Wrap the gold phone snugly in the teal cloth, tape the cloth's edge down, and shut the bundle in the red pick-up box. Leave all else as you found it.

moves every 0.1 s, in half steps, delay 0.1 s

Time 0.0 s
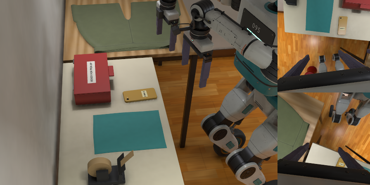C542 R537735594500600500538500407128e555694662 L558716513500600500462500593128e610664461

hold
B501500503
B503500511
B507500521
B510500532
R498500498 L500500498 B513501542
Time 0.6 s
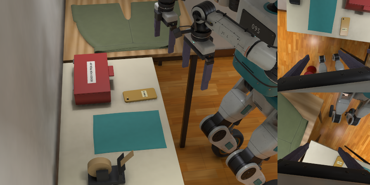C542 R534735588500600500542500409128e551694658 L559716508500600500458500591128e612664459

B516501552
R501500496 B518501560
B520501566
L501500498 B522501571
B523502575
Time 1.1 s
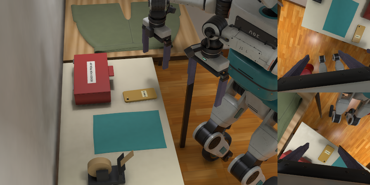C542 R524735557500600500560500420128e527694631 L566716484500600500439500580128e627664448

B524502578
B524502579
B524502579
B523502577
B522501573
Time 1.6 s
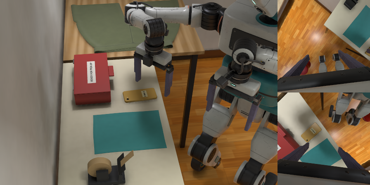C542 R521735512500600500581500442128e503694584 L583716455500600500419500558128e652664439

B521501568
B519501562
B516501555
B514501546
L500500503 B511500536
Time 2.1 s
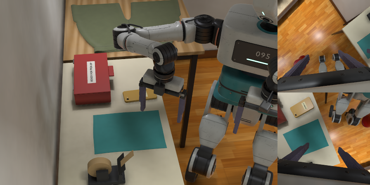C542 R529735478500600500593500462128e494694541 L602716436500600500407500537128e674664437

R498500501 B508500526
L498500501 B504500515
R499500503 L498500501
B501500494
R498500501 L498500501 B503500485
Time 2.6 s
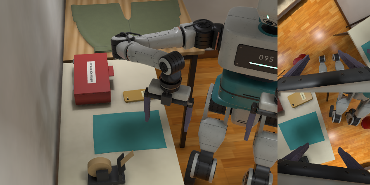C542 R532735469500600500595500469128e493694526 L608716432500600500405500531128e682664438

B504500475
R498500501 L497500500 B505500466
B507500458
B508499450
B509499443
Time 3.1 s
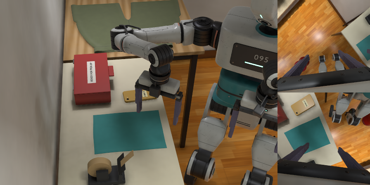C542 R523735479500600500590500457128e491694539 L594716433500600500409500543128e670664431

R499500501 B510500436
L499500501 B511500431
B512499426
B512499423
B512499420
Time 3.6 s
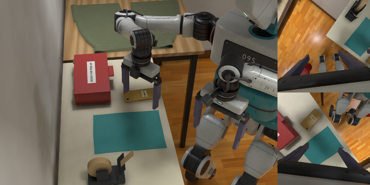C542 R508735502500600500577500436128e493694568 L565716440500600500423500564128e639664419

B513499419
B513499419
B512499420
B512499422
B512499426
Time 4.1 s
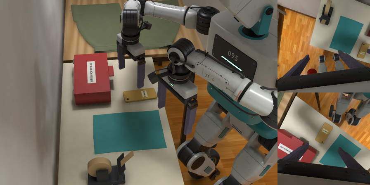C542 R499735535500600500553500416128e504694602 L534716458500600500446500584128e599664416

B511499430
B510500435
B509500441
B508500448
B507499456
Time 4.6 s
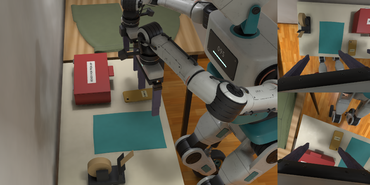C542 R499735562500600500531500405128e522694626 L515716479500600500469500595128e565664422

B505499465
B504500474
R500500498 L502498498 B503500483
R500500496 L502500496 B501500492
L500500498
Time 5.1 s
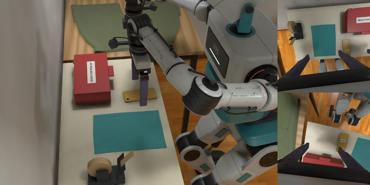C542 R501735573500600500521500402128e532694636 L508716489500600500479500598128e550664429

hold
hold
hold
hold
R508518467500500500494e487490489 L509506485500516500489
R516538437500500500488e476480474 L518514469500530500478e505506484
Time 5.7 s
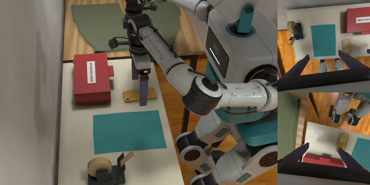C542 R502735573500600500521500402128e532694636 L508716489500600500479500598128e550664428

R519544422e467488462 L523516460502536502500e521518456
R517544425500500500483 L523516462502536502467
R517544425 L521516462500536502500
R517544427498500500494 L521516462500536500477
R519544424 L524516464500536500500
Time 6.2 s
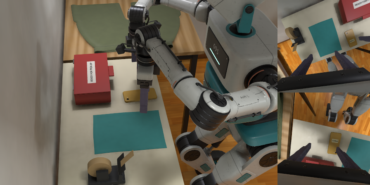C542 R506746554500600501521501402111e523694625 L514720480498600501511499599095e555668418

R517540431 L522514466500534500500
R511524457 L513508479500520500500
R503508486
L500500502
hold
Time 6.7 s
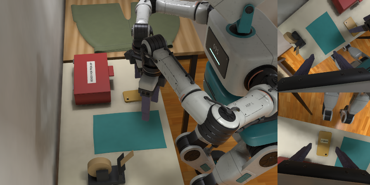C542 R509754540500600500521500402105e517698614 L518723473498600502533499594084e560672411

R500504500500500500494 L502502496500502500493
R498524498 L507504489500516500500
R498544496500500500490 L511508481500530500486
R496550496 L512510477502536500500
R498544498 L514510475502536502480
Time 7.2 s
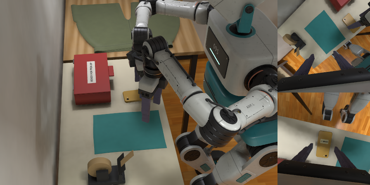C542 R509760540500600500520500402095e517700614 L519724471499600502544499590083e561674409

R500534500 L516510475500536502500e523508478
R500524500 L514510477500534500500
R498512500 L509506487500520500500
R500504500
hold
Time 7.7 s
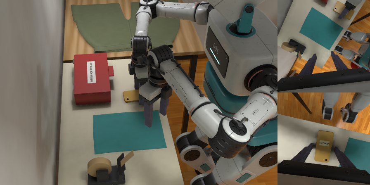C542 R508768539500600500521500402095e518704614 L523726465498600503568499573063e566677404

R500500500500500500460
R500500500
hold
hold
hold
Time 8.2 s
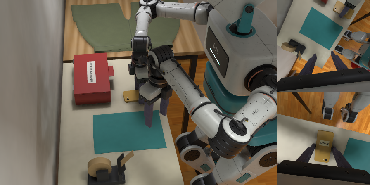C542 R508768539500600500521500402068e518704614 L523726465498600503568499573063e566677404

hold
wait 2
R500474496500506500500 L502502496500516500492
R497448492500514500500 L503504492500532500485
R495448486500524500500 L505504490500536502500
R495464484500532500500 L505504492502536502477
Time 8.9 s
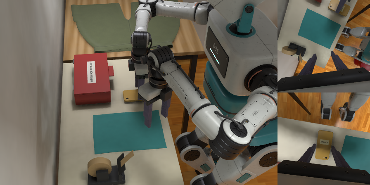C542 R508761538500600500513500401069e517702613 L523727464499600503579499562063e566678403

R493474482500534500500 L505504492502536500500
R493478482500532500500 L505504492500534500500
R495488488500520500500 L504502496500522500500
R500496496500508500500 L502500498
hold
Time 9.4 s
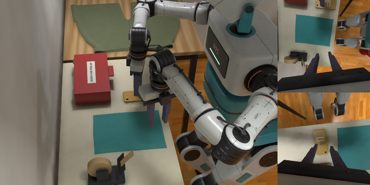C542 R507755534500600500489500401055e515699608 L524727462499600505592499539040e568680401

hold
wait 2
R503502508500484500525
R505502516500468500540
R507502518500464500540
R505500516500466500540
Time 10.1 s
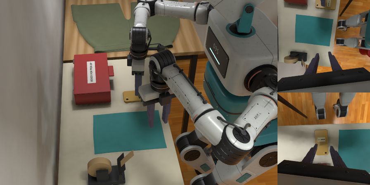C542 R507755536500600500499500400055e515699610 L524727462499600505592499539040e568680401

R503500510500478500540
hold
hold
R500500500
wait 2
R500532500500500500490 L502502498500516502493
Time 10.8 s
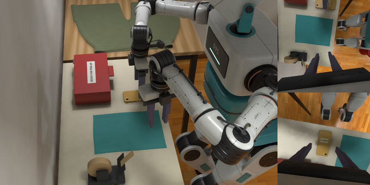C542 R508756538500600500516500401105e516699612 L524727462499600505592499539040e568680401

R500562500 L506504494500530502486
R502562500 L505504492500536500500
R500540500500502500500 L505502492500534500500e510500493
R500520500e500500500 L504502494500522500500
Re500496502
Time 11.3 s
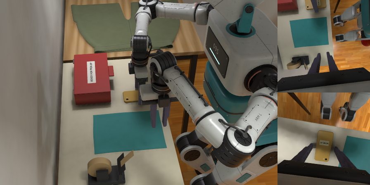C542 R508767538500600500515500401095e517704613 L525728461500600505599500515026e570681400

hold
R500500500500500500461
hold
hold
hold
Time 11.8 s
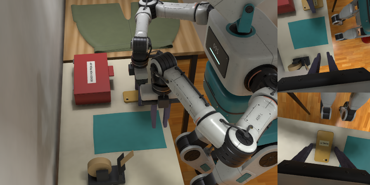C542 R508768538500600500515500401095e517704613 L526728460500600505599500512026e570681400

hold
hold
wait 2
R498474498500506500500
R498450494500514500500
R495448486500522500500
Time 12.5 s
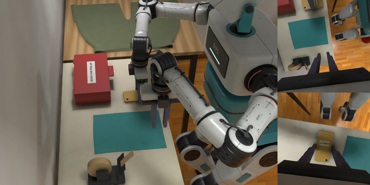C542 R508766538500600500513500401068e517703613 L526728460500600505599500512026e570681400

R495462482500530500500
R495472480500534500500
R495478482500532500500
R495486488500520500500
R498494496
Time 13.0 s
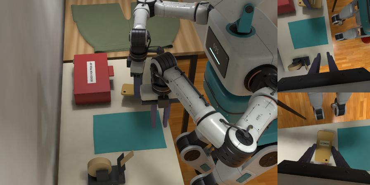C542 R507756534500600500486500401068e514699608 L526728460500600505599500512026e570681400

hold
hold
R495502480500516500500
R487504463500532500500
R485506455500536500500
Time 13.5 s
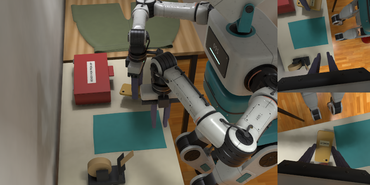C542 R506756531500600500475500403068e514699606 L526728460500600505599500512026e570681400

R485504455498536502500
R485504453498538502500
R485504453498538500500
R485504455500536500500
R483504455500536500500
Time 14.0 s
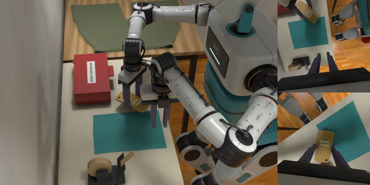C542 R501757518500600500443500418068e511699593 L526728460500600505599500512026e570681400

R483504455498536502500
R485504455498538502500
R485504455500538500500
R485504455500536500500
R485504455500536502500
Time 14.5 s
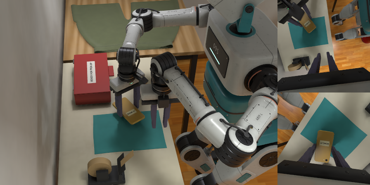C542 R497759506501600501418501443068e510699580 L526728460500600505599500512026e570681400

R485504455498536502500
R485504455498538500500
R485506455500538500500
R485506453500536502500
R485504457498534502500
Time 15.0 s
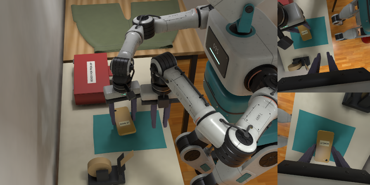C542 R493760494501600501403501475068e512699567 L526728460500600505599500512026e570681400

R490500475498520502500
hold
R500498498500500500500
R500500500
R500500500500500500500 L500500500
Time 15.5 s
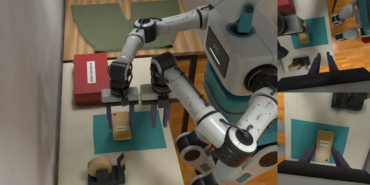C542 R491761489500600500401500487068e513699560 L526728460500600505599500512026e570681400

R500502500
R500518500
R500532498
R500532496
R500524498500500500514
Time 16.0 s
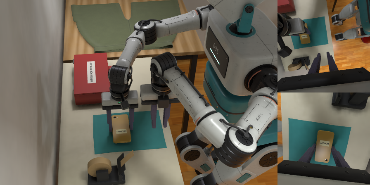C542 R491765489500600500401500487068e513701560 L526728460500600505599500512026e570681400

R500514500
hold
hold
hold
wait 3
R506470506500500500497 L500518502
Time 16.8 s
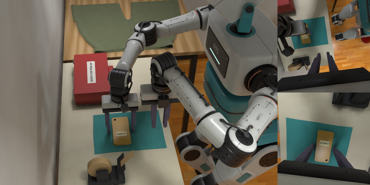C542 R491767488500600500401500487082e514702560 L526728460500600505599500512026e570681400

R515444513498500500490 L502536502
R534454530498500500484 L504544502
R553484544498500498481 L502544504
R562500552498500498500 L503546508
R564504554498500498487 L501548512
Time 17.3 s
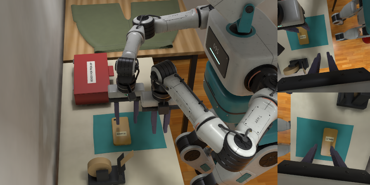C542 R498759494500600498401499487053e511700569 L526737461500600505599500512026e570685399

R566504553498500498500 L499550516500498502500
R564506554498500498487 L498552524
R564506552498500496500 L498554530
R560504548498500496500 L496554532
R538502531 L494552534
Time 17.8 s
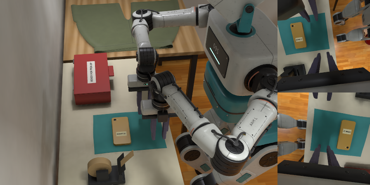C542 R515760508500600495401499487027e511703586 L526751466499600505599500513026e568691401

R515502511 L496550532e477514518
L497532518e489508509
L498510506
L500500502502500500500
L500498500
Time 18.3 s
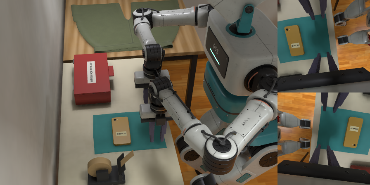C542 R520761512501600495401500487027e511704590 L525761473499600505599500513026e563695404

hold
hold
hold
R500522498 L500522500
R498540498 L500540498
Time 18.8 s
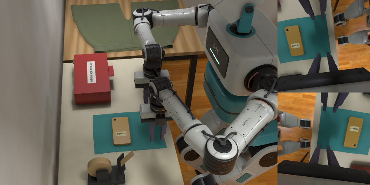C542 R520761512501600495401500487027e511704590 L525761473499600505599500513026e563695404

R498538498 L500540498
R500526500 L500526498
R500512500 L500512500
hold
hold
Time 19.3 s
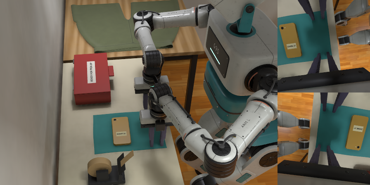C542 R520767512501600495401500487027e512708590 L525767472499600505599500513026e564698404

R498508500500500500494 L498508500500500500494
R496508500500500500490 L494508498500500500490
R492506501 L492506499
R490506499500500500490 L492506499500500498490
R492506501500500500494 L494506498
R492506501500500500492 L494506498500500500496
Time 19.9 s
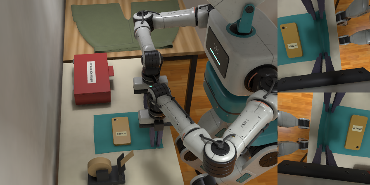C542 R519767512501600495401500487016e512708590 L524767472499600505599500513011e563698405

R492504501 L492504499
R492504501500500500497 L494504498500500500497
R494504500 L496504500
R496504500500500500505 L498504500500500500505
hold
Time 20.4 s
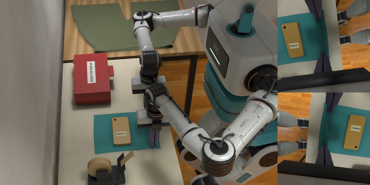C542 R517767512501600495401500487002e512707590 L522767472499600505599500513002e562698405

R498504500500500500495 L500504500502500500495
hold
hold
R500504502
hold
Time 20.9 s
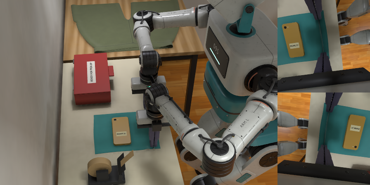C542 R517767511501600495401500487002e512707590 L522767472499600505599500513002e563698405

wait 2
R498500500 L498500500
R490472501 L490472499
R480440497500500498500 L480440497500500498500
R466428494502500496500 L466430496500500496500
R453438493502500494500 L454438495500500494500
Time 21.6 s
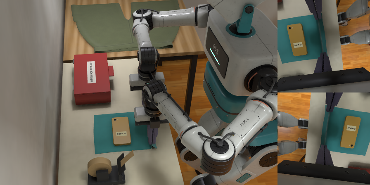C542 R515761511501600494401500487002e511704590 L520761472500600506599500513002e562696405

R439454492501500492500e497480492 L439452492501500492500e468472530
R429468491501498492500e496478478 L429466491501500492500e464478535
R425484489502500494500 L425486489500500494500e461490543
R423500489502500494500 L425500489500500494500e463500545
R425518491500500494500 L427518491502500494500e465506547
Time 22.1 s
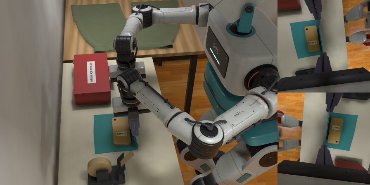C542 R498750509509600496401508487002e510697583 L503749470507600506599492513002e553690414

R431532491500500494500 L431534491500500494500
R445542492502500496500 L443544492500500496500
R460548495 L459548493500500498500
R474550496 L474548496
R484544497 L484544497
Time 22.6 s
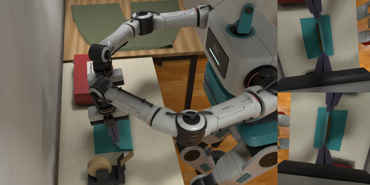C542 R482758507515599497402514487002e511699573 L487758467514599507598486513002e544694427

R492526499 L492528499
hold
R500500500
hold
R500502500500500498514 L500500500500500500514
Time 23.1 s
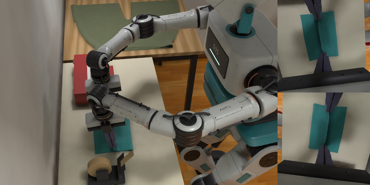C542 R480764507514599497402513487002e511702572 L485764467513599507598486513002e543697429

R502500502500500498506 L502500500500500500506
R506500502500500500511 L504500500500500500511
R508498501 L506498500
R506496500500500500512 L506496500500500498512
R496482500 L498482500500500500500
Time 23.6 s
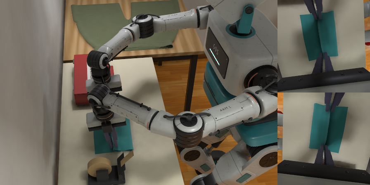C542 R481764507514599497402514487006e511702573 L486764467513599507598487513006e544697428

R484470499500500502506 L486470499500500502506
R464478495499500508500 L462478495499500508500
R441496492497500514506 L441496492497500514506
R429506491497500516500 L429506491497500518500e488492527
R433504491499500518500 L433506493497500516500
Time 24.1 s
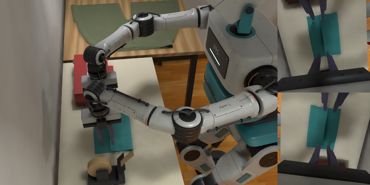C542 R473760506509600496401508487026e511699570 L478760466507600506599492513025e542695431

R459502493499500512500 L460502495499500510500
L486502499
R498502500
hold
hold
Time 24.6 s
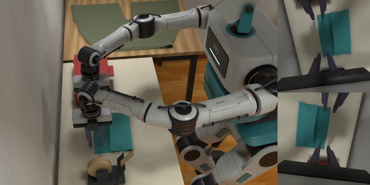C542 R464760505501600495401500487026e512697566 L469760465500600505599499513025e540694436

R500500500
R502510500 L502512500
R506530502 L508530501
R508540501 L508540501
R506532500 L504532500
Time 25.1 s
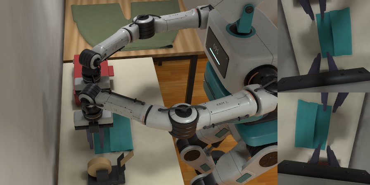C542 R465765505501600495401500487026e512699567 L470764465500600505599499513025e540695435

R502518500 L502518500
R500506500
hold
L500506500500500500500
hold
R502504500500500500494 L502504500500500500495
R504504500 L504504502
R506504502500500500489 L506504502500500500490
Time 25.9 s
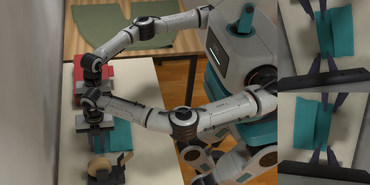C542 R466767505501600495401500487026e512701567 L471767465499600505599500513025e541698434

R506504502 L508504501
R506504502500500500489 L508504501500500500485
R506504500 L506504500
R506504502500500500497 L506504500500500500497
R508504501 L508504499
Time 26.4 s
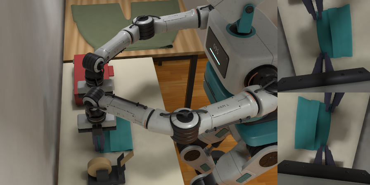C542 R467767505500600495401500487010e511701569 L472767466499600505599500513009e542698432

R506504502 L506504500500500498504
hold
hold
L502504500500500500500
R500504500500500498495 L502504500500500500495
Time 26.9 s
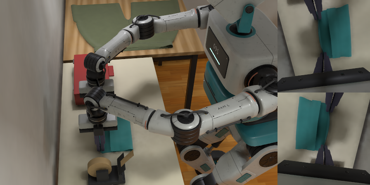C542 R468767505500600495401500487004e511701570 L473767466499600505599500513004e542698431

hold
hold
hold
hold
hold
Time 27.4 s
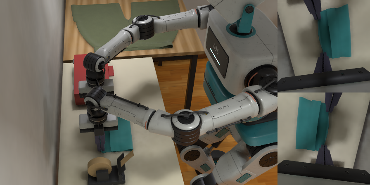C542 R468767505501600494401500487002e511701570 L474767466499600505599500513002e542698431

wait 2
R506484502499500510500 L504484500499500510500
R512464503498500522500 L510466501497500520500
R518454503496500530500 L520456503496500528500e539474433
R526462504496500530500 L526462504496500532500
R532474504496500530500 L530474504496500532500
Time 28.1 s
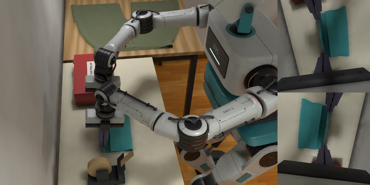C542 R470761506486599493402485487002e510699579 L476761466486599503598514513002e547695422

R534480504496500532500 L534482504496500530500
R534486506496500532500 L534488506496500532500
R536492505496500532500 L534492506496500532500
R534500506496500532500 L534498506496500532500
R532504504496500534500 L532504504494500532500
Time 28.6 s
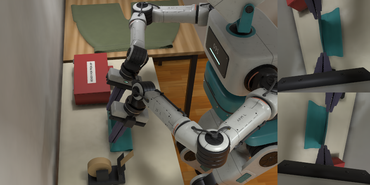C542 R480756507457589489411456488002e510697590 L485756467455589499589545512002e559694407

R528512504496500534500 L528512504494500532500
R526520502496500532500 L524520502494500532500
R520526503496500528500 L518526503496502530500
R514528501498500524500 L514526501498502526500e516532495
R508518501499500514500 L508516501497500516500
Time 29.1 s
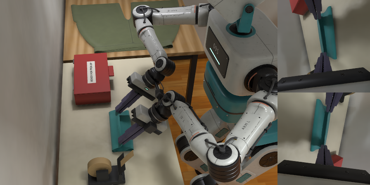C542 R487760508432572486429430491002e511702589 L492760468430572496571570509002e567701402

hold
L500502500500500500500
L498500500
hold
hold
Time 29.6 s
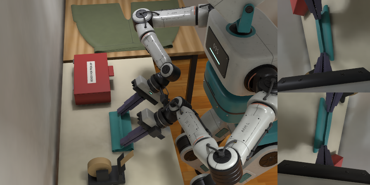C542 R488762508428567485433426491002e511704587 L493762468426567496566574509002e568704401

R498500500500500502514 L500500500500500500515
R496496498500500502508 L498498500500500500508
R496494498500500500518 L494494498500500500518
R494492498 L492492499
R494494500500500498500 L494492498500500498500
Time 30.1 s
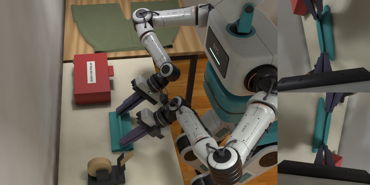C542 R488762508427567485434426491017e511704587 L492762468426567496566574509002e567703402

R498498500501500484500 L498498500501500486500
R502502502504500470500 L502502500504500472500
R506502502505500464500 L504502502506500466500
R508504501505500462500 L506502502503500464500
R508504501505500462500 L508504501503500464500
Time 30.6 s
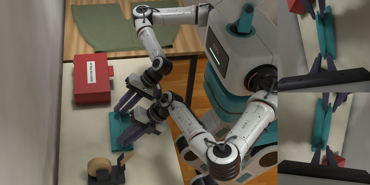C542 R487761508441580487421439489020e511701590 L492761468438579497578562510020e565698402

R510504501505500462500 L510504501506500466500
R514506501503500462500 L512506501506500466500
R520506501503500464500 L514504503506500466500
R534502506504500470500 L526504504504500468500
R549490507504500476500 L538500505504500474500e490488507
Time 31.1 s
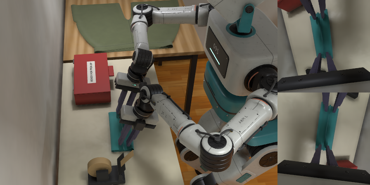C542 R491762508473596491405472488020e511700590 L495762469467595501594532512020e560694407

R537464511503500484500 L540478505503500482500
R515442515501500490503 L534454502501500490505
R494442527501500490500 L522434492498500496500
R478454534503500486492 L509420483496500500512
R469470538503500484500 L500414478496498502500
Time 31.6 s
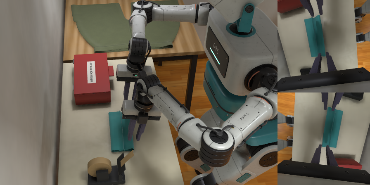C542 R498752512488599493402487487023e510695592 L504754469482598503598518513023e560689406

R467482538503500486485 L500414472496498502506
R467488540501500488500 L499418464494500500500e516458495
R467490538501500490493 L501426454494500500500
R467490538503502490500 L501448436
R468490534503500490500 L504472419
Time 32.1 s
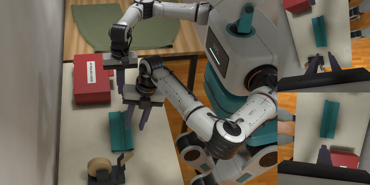C542 R489747523501600494401500487000e511694597 L504731460480598498597520512038e565679404

R479494522502500494500 L506494411
L504506416498498500505
L502508448
R500500500 L501504484
hold
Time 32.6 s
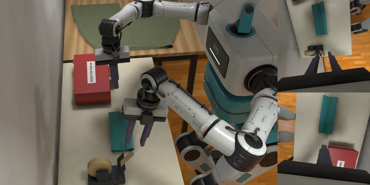C542 R485745528506600495401505487000e511693598 L505728440480598498597520513038e576681397

L500500500500500500497
hold
L500500500
hold
hold
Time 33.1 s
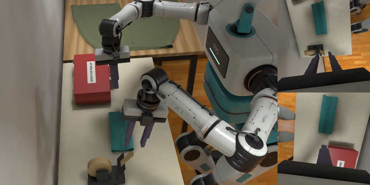C542 R485745528506600495401505487000e511693598 L505729440480598498597520513040e576681396

R503512458500500504500 L500516496500500500492
R504524417503500508500 L497532490500500500486
R505530399503500510500 L497536488e506510496
R505528401503502510500 L497530492500500500496e504504498
R505528401503502510500 L496526496
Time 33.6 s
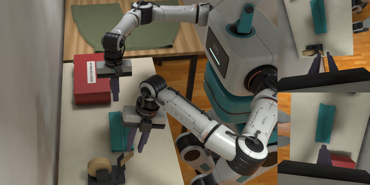C542 R485750511500600497401500488000e510694585 L505735438480598498597520513022e577683396

R505530403503500510500 L496524496500500500478
R504532412501500508500 L498514498
R505536427499500508500
R506540447
R508540465
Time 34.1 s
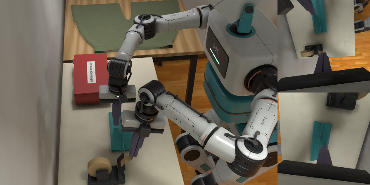C542 R487759488494600499401494488000e513695562 L504738438480598497597520513001e577684395

R515526485
R528512498
R532502504500500500500
R534502504
R534502504
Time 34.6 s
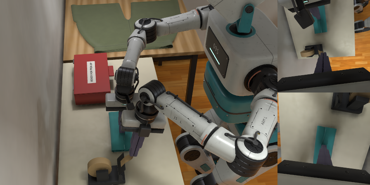C542 R493764485493600499401493488000e513699559 L504738438480598497597520513001e577684395

R535496508
R527476514
R520456521
R503448538498500496500
R486452555495500492500
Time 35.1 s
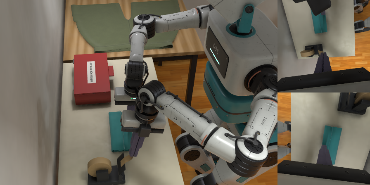C542 R500758489493600499401493488000e512697564 L504738438480598498597520513001e577684395

R473458568495500488500
R469466570495500488500
R479480546497500492500
hold
hold
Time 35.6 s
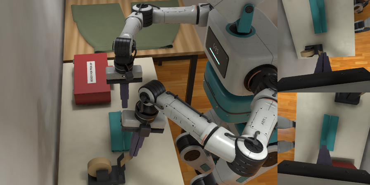C542 R494749504501600494401500488000e510694580 L504738438480598497597520513001e577684395

hold
hold
R490496523 L490496501493510492500
R481494547500500498500 L484492499489520483500
R478492558500500496500 L480490501489524481500
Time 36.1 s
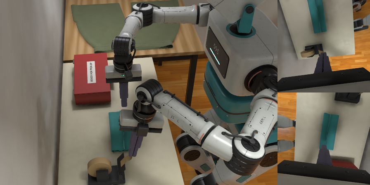C542 R493748507501600495401500488000e510694581 L503738438484599496598517507001e575684396

R480492556502500496500 L480490501489522483500
R480490554502500496500 L480492501491520485500
R478492556500500496500 L478494502493520484500
R478492556500500496500 L476496502495518486500
R482492551502500496500 L476496504495518486500
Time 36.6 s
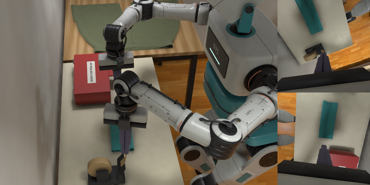C542 R487746522504600495401504488000e511693594 L497736438499599489599500487001e562681406

R488494531 L478494504497516488500
L480494503497514490500
L488492503498508494500
L494486502
L496480502
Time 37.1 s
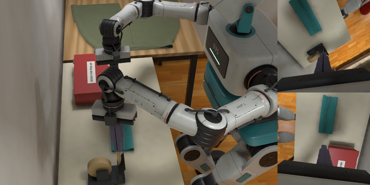C542 R485745528506600495401505488000e512693598 L492734439507599487596490476001e554679414

L496474504e497484508
L493468509e497470514
L491464519502496502500e495464518
L489472547508486505500e489476521
L487486575513476507500e486490523
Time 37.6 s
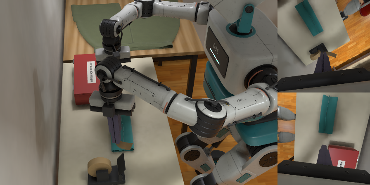C542 R485745528506600496401505488000e512693598 L491726442505599488597492478001e553673418

L486500589513472507500e486500523
L486510591513474507500
L490528587510478505500
R500500500 L492540581506482504500
L491550577502484504500
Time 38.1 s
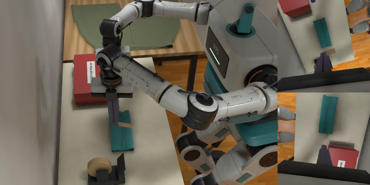C542 R485745528506600496401505488000e512693598 L487729466501600499600499501001e549674424

L493556571502488502500e476516534
L493558569502490500500
L492554563500490500500
L497534538
L499512512
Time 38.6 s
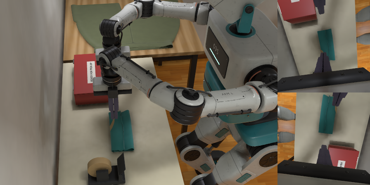C542 R485745528506600496401505488000e512693598 L486744484501600499599500511001e542679434

L500500500502498502500
hold
hold
hold
hold
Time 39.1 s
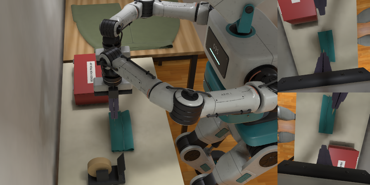C542 R485745528506600496401505488000e512693598 L486744485500600500599500512001e542680435

hold
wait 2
L500514500
L500528500
L506530500498500506500
L514522501497500514500
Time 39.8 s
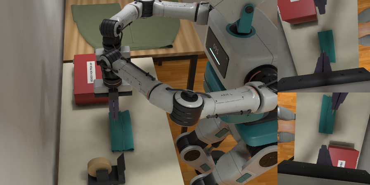C542 R485745528506600496401505488000e512693598 L486747485500600500599500512001e542682434

L520514503497500520500
L522508502498500526500
L524508502496500530500
L524510502496500534500
L522512502496500534500e520488473
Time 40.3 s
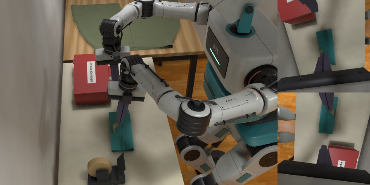C542 R485745528506600496401505488000e512693598 L491751485479598497597522512001e547682425

L520512503496500534500e515494481
L520514503494500534500e509504485
R500502494 L518518503494500534500e503512490
R501508464 L516518503496500534500e498516498
R503514432502500502500 L514518501496500534500
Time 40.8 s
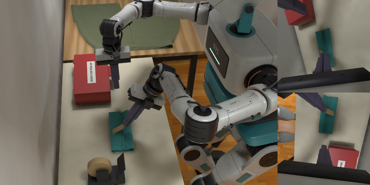C542 R485745527506600495401505488000e511693598 L496755486448585493584553510001e550682419

R504516416 L512520501496500534500
R504516414502500502500 L510522501496500532500
R504518416502500502500 L510522501494500532500
R504518416502500502500 L508520501496500530500
R504516416502500504500 L504512502497500518500
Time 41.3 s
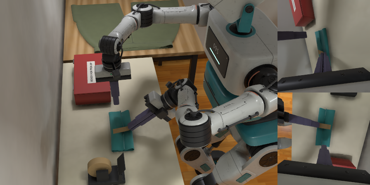C542 R486750506505600498401505488000e510693577 L500760486424564491564577508001e547691422

R504518417502500504500 L502504502
R505526427
R506536443500498502500 L500500500500500500500
R506544470
R505548490
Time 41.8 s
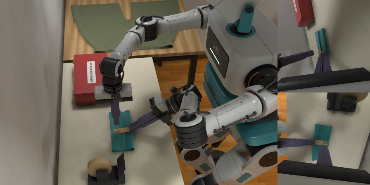C542 R487756486504600500401504488000e515694555 L501762486419557490557582507001e546695424

R502540498
R500528500 L500500500500500500515
L498498500500500500508
L496496500500500500514
R500506500 L496494498
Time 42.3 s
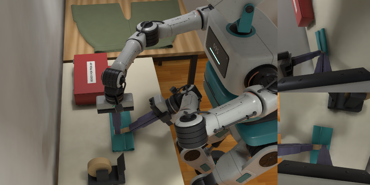C542 R488765485503600500401503488000e515699554 L500762486419557490557582507001e546694424

L498494498
L508496501
L516498503
L522500502
R500502502 L524498498500500498500e498494500
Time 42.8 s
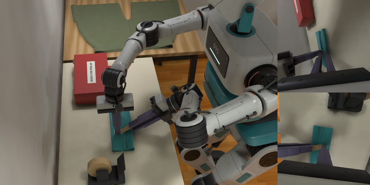C542 R488765485503600500401503488000e515699554 L502760487419557490557582507015e546694424

R506488502500500504500e496502502 L532482474501500488500e522468468
R514474503500500506500e493490517 L540464449502500476511e551442428
R524482502 L537452435504500468500
R524502504500502502500 L525448434504500466523
R518520503 L517448433505500464500
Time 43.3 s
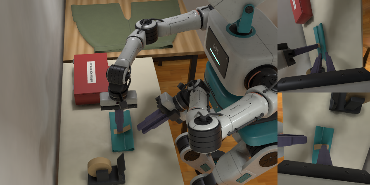C542 R491761485500600500401500488000e514697557 L511754477428569491569572508025e556684412

R508520501500500500500 L513446435505500464512
R508498501 L511444435505498464500
R512476501 L512448441504500466500
R520482503 L509468463502500478500
R526504502 L503490488
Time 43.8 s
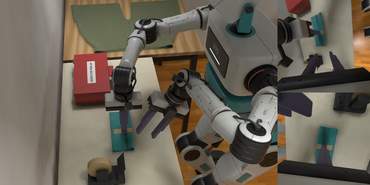C542 R495762486500600500401500488000e514698559 L514739460455589495589545511050e579673397

R518520503
R506524502
R500516500
hold
hold
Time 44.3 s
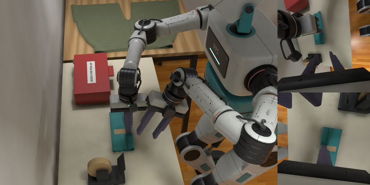C542 R498765486500600500401500488000e513700560 L515738458458591495590542511050e580673396

R499464508499498508500 L505468490501500486505
R497426520497498516514 L509434481504498472510
R493422545498498522507 L511416479506498466500
R489444569498498524512 L511424481504500468500e489464519
R486470583496500524500 L507452489503500480500
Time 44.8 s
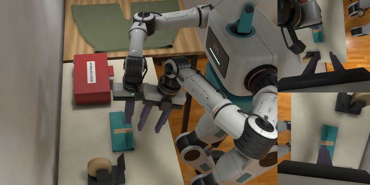C542 R498753491489599499402489487000e511693567 L516726455474597497596526513050e579669398

R486486591498500524504
R485494595498500524500
R483496595498500524509
R485498595498500524500
R485496595498500524506
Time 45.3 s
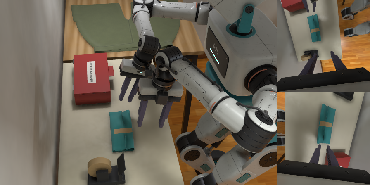C542 R494749516465594494407465487025e511690594 L517720454483598498598517513060e579666400

R485496595500500522500
R485496595500502522505
R485498593498502524500
R482500589498500522500
R480508584497500520500
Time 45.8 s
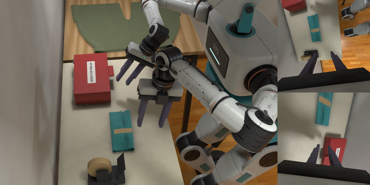C542 R490747541445583492418444489036e521692622 L517720454483598498598517513060e579666400

R477518578499500518500
R475524572499500518500
R474526564499500516505
R485516539499500510500
hold
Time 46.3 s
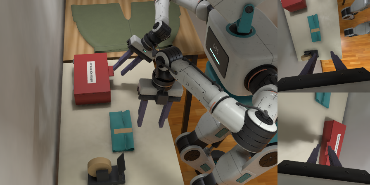C542 R483752562431572490429430490036e539697643 L517720454483598498598517513060e579666400

hold
R500500500500502500497
hold
hold
hold
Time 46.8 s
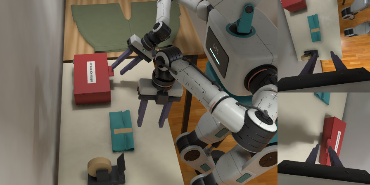C542 R483753564430570490430429491041e541697644 L517720454483598498598517513060e579665400

R482502497
R463502493
R459496491500502498500
R463486493500502498492
R475464494500500498500
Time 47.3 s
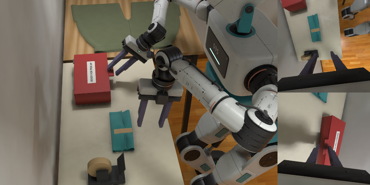C542 R477753563430571491430429491038e538697642 L517720454483598498598517513060e579665400

R486440497500500496500e492470495
R480422497502500494500e491458491
R470416498501500492500
R458418495501500492500
R449424494501500492500
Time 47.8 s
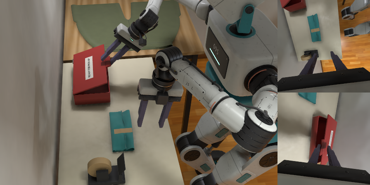C542 R470737561434575491426433491031e535690639 L517720454483598498598517513060e579666400

R441432492501500492500
R433440493502500494500
R427450491502500494500
R421460490501500492500
R417468488500500494500
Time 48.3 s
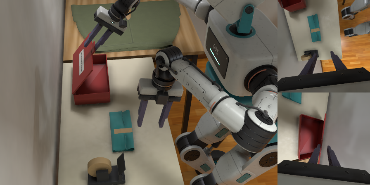C542 R454719559440580492421440490030e527682630 L517720454483598498598517513060e579666400

R415478490500500494497
R421490492502502496500
R431498491502502496500
R443504494
R454506497500500498500
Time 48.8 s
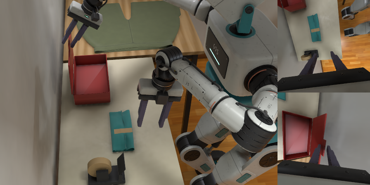C542 R433714556446584493416446489027e518679614 L517720454483598498598517513060e579666400

R472506498
hold
R500500502
hold
hold
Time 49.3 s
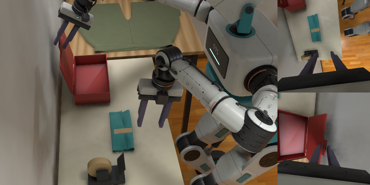C542 R427715556447585493416447489027e516679608 L517720454483598498598517513060e579666400

hold
R500470496502500498504
R506446494502500494508
R549460484501500486500
R593496479502502476517
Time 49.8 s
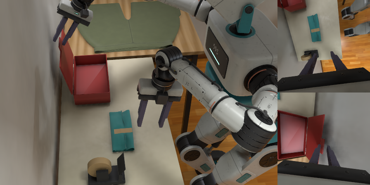C542 R427709555449586493415449489027e516676605 L517720454483598498598517513060e579666400

R610518468504502474500
R607528456504500474512e500492496
R594540441504500476500
R583548430502500478513
R575554423503500480500
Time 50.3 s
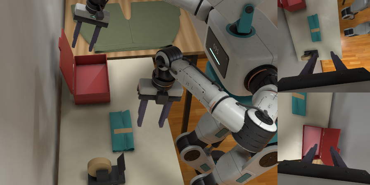C542 R453713545468595496406468489056e516673605 L517720454483598498598517513060e579665400

R569552423501500482512
R569552421501500482500
R569552421503500482512
R569552421503500482500
R567552421501500484511
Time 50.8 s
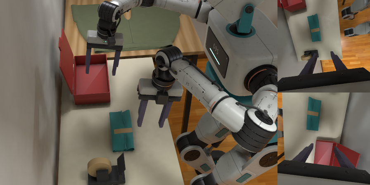C542 R472727524485599499402485488093e512678591 L517720454483598498598517513060e578666400

R563554423501500484500
R559558424501500486504
R545564429499500490500
R532570438500500494500
R518574447500500496500
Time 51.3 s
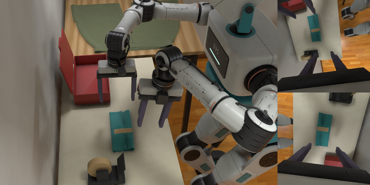C542 R488743503498600500401498488108e511685574 L517720454483598498598517513060e578666400

R509572453
R502544472
R499514490
hold
hold
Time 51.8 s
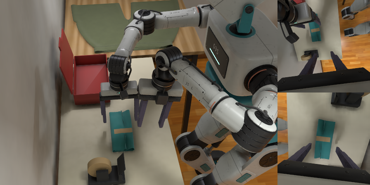C542 R491757493500600501401500488108e512692565 L517720454483598498598517513060e579666400

R500526502498498500503
R502552502
R502554502
R500538498500500500495
R500520498
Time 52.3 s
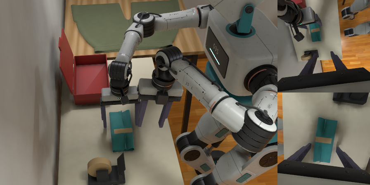C542 R491765494500600500401500488111e512696566 L517720454483598498598517513060e579666400

hold
R500502502500500502505
R500500502500500502460
R500500500500500500460
R500500500500500500470
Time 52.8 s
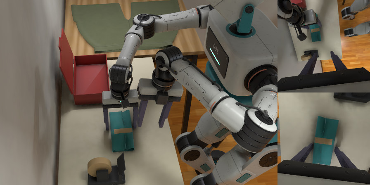C542 R491768493500600500401500487086e512698566 L517720454483598498598517513060e579666400

hold
R500500500
hold
hold
R500476500
R500450500
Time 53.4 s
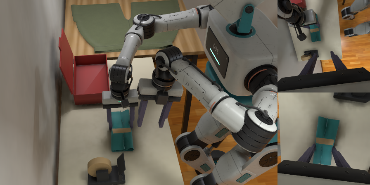C542 R491767494500600500401500487070e512698566 L517720454483598498598517513060e579666400

R498436502500500500500
R497432508
R489430517
R488432523
R491458517
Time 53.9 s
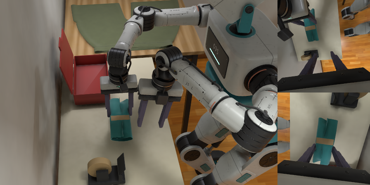C542 R489750496500600500401500487070e511689567 L517720454483598498598517513060e579666400

R498486506
hold
hold
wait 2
R462490527
R424482554
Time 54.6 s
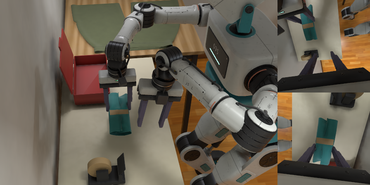C542 R489746498500600500401500487070e511687569 L517720454483598498598517513060e579666400

R408480567
R414482566
R425482576
R440486586
R459492599
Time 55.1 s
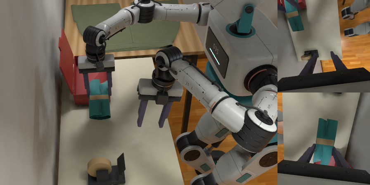C542 R468742515500600500401500487070e511685575 L517720454483598498598517513060e579666400

R475498606
R484500609
R486500609
R486498607
R485502605
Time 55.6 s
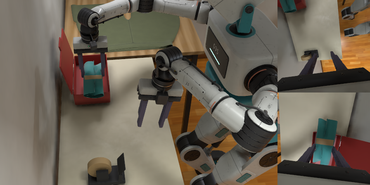C542 R460741543499600500401499487070e512685597 L517720454483598498598517513060e579666400

R486522591
R487544571
R489564539
R491568513
R496544500
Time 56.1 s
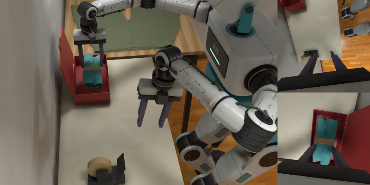C542 R456750565500600500401500487070e515690611 L517720454483598498598517513060e579666400

hold
R500498500
hold
hold
hold
R500526500
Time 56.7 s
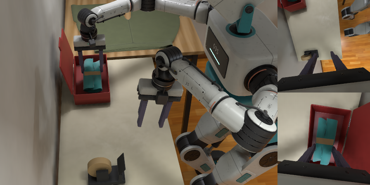C542 R456755565500600500401500487070e515692611 L517720454483598498598517513060e579666400

R500552498
R500554500
R500534500500500500524
R500516500
hold
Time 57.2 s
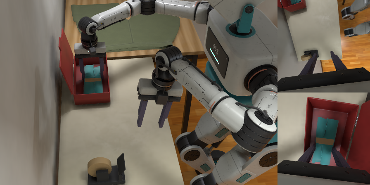C542 R456765565500600500401500488070e515697611 L517720454483598498598517513060e579666400

hold
hold
hold
hold
hold
R500458500
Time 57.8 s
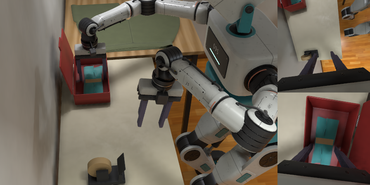C542 R456766565500600500401500487094e515697611 L517720454483598498598517513060e579666400

R500416500500500500496
R498396498500500502500
R496398494498500506479
R489394489497500516500
R485392487498500524461
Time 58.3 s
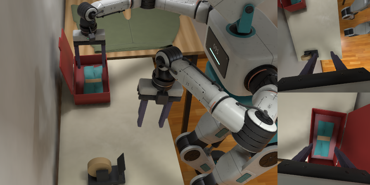C542 R455746564497600499401497487094e516689611 L517720454483598498598517513060e579666400

R481390483498500528500e511450509
R477392482496500528487e510450505
R461400483496500530500 L500500500
R443414482496500532496
R424440481496500530500
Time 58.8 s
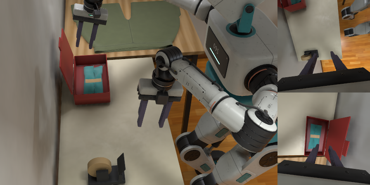C542 R449716560472596497405471488042e518676612 L517720454483598498598517513060e578665400

R411466484496500526500
R405482487496500524500
R411490488498500522500
R445496492499500516500
R480500497499500508503
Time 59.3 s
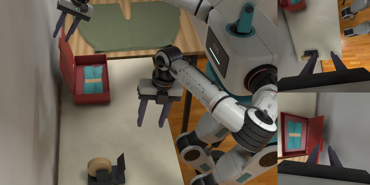C542 R426706556450586494414450489038e515674604 L517720454483598498598517513060e579665400

hold
R490502499500500502500
hold
hold
hold
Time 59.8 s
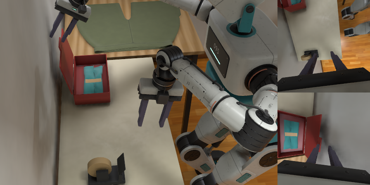C542 R425706556448585494415448489038e515674603 L518720454483598498598518513060e579665400

R498516500498500504494
R508532501498500504492
R520546503
R534540504500500502500
R561520508498500506500
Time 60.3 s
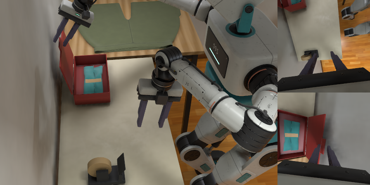C542 R427712556447584493416446489030e516677608 L517720454483598498598517513060e579665400

R583510512498500506500
R591516514498500504497
R589524512498500506500
R587532512498500506500
R585542512500500506500
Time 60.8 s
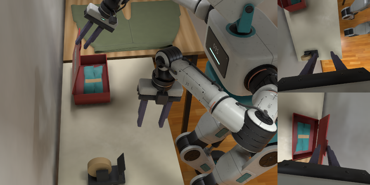C542 R447716558441580492421440490028e525681626 L517720454483598498598517513060e579665400

R577554511500500506500
R569564509498500506500e533522538
R559572508498500506500e528524530
R551576506498500506505e524528524
R540578505498500506500e520530521
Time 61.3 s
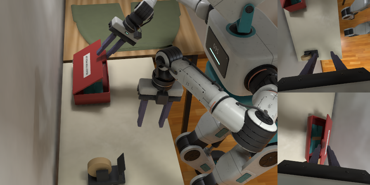C542 R469734561434575492426434490028e534688638 L517720454483598498598517513060e579665400

R528574504498500506500
R518562503500500504500
R510550501500500504503
R504538500
R500528500500500502500
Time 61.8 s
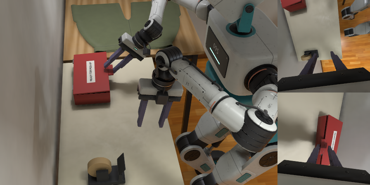C542 R475751562430571491429430491036e537695641 L517720454483598498598517513060e579665400

R498514500
hold
R500500500
hold
R504500500500500500505
R528496504500500498500
R551486508500500494515
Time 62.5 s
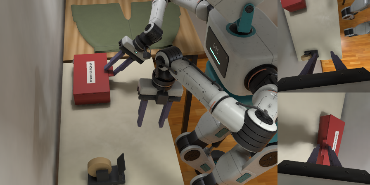C542 R475753562430571491430429491036e537697641 L517720454483598498598517513060e579665400

R549462509503500484500
R536442505504500472515
R528430502505500464500
R524426502505500462514e480446479
R524424502505500462500e476452474
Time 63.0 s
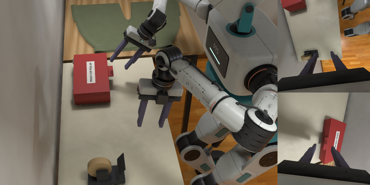C542 R486742564444583493418444490066e538691642 L517720454483598498598517513060e578665400

R522426502505500464500e476460474
R514454499502500476500
hold
R500500500
hold
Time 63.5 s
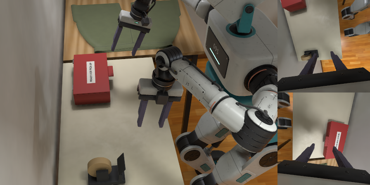C542 R490728564466594495407466488080e534682637 L517720454483598498598517513060e579665400

R500500500
hold
hold
hold
hold
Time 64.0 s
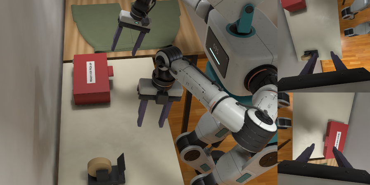C542 R490728564466594495407466488080e534682637 L517720454483598498598517513060e579665400

hold
hold
hold
hold
hold
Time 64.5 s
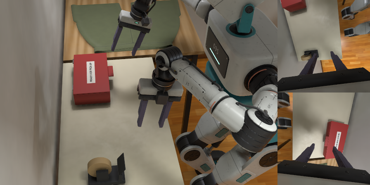C542 R490728564466594495407466488080e534682637 L517720454483598498598517513060e579665400

done
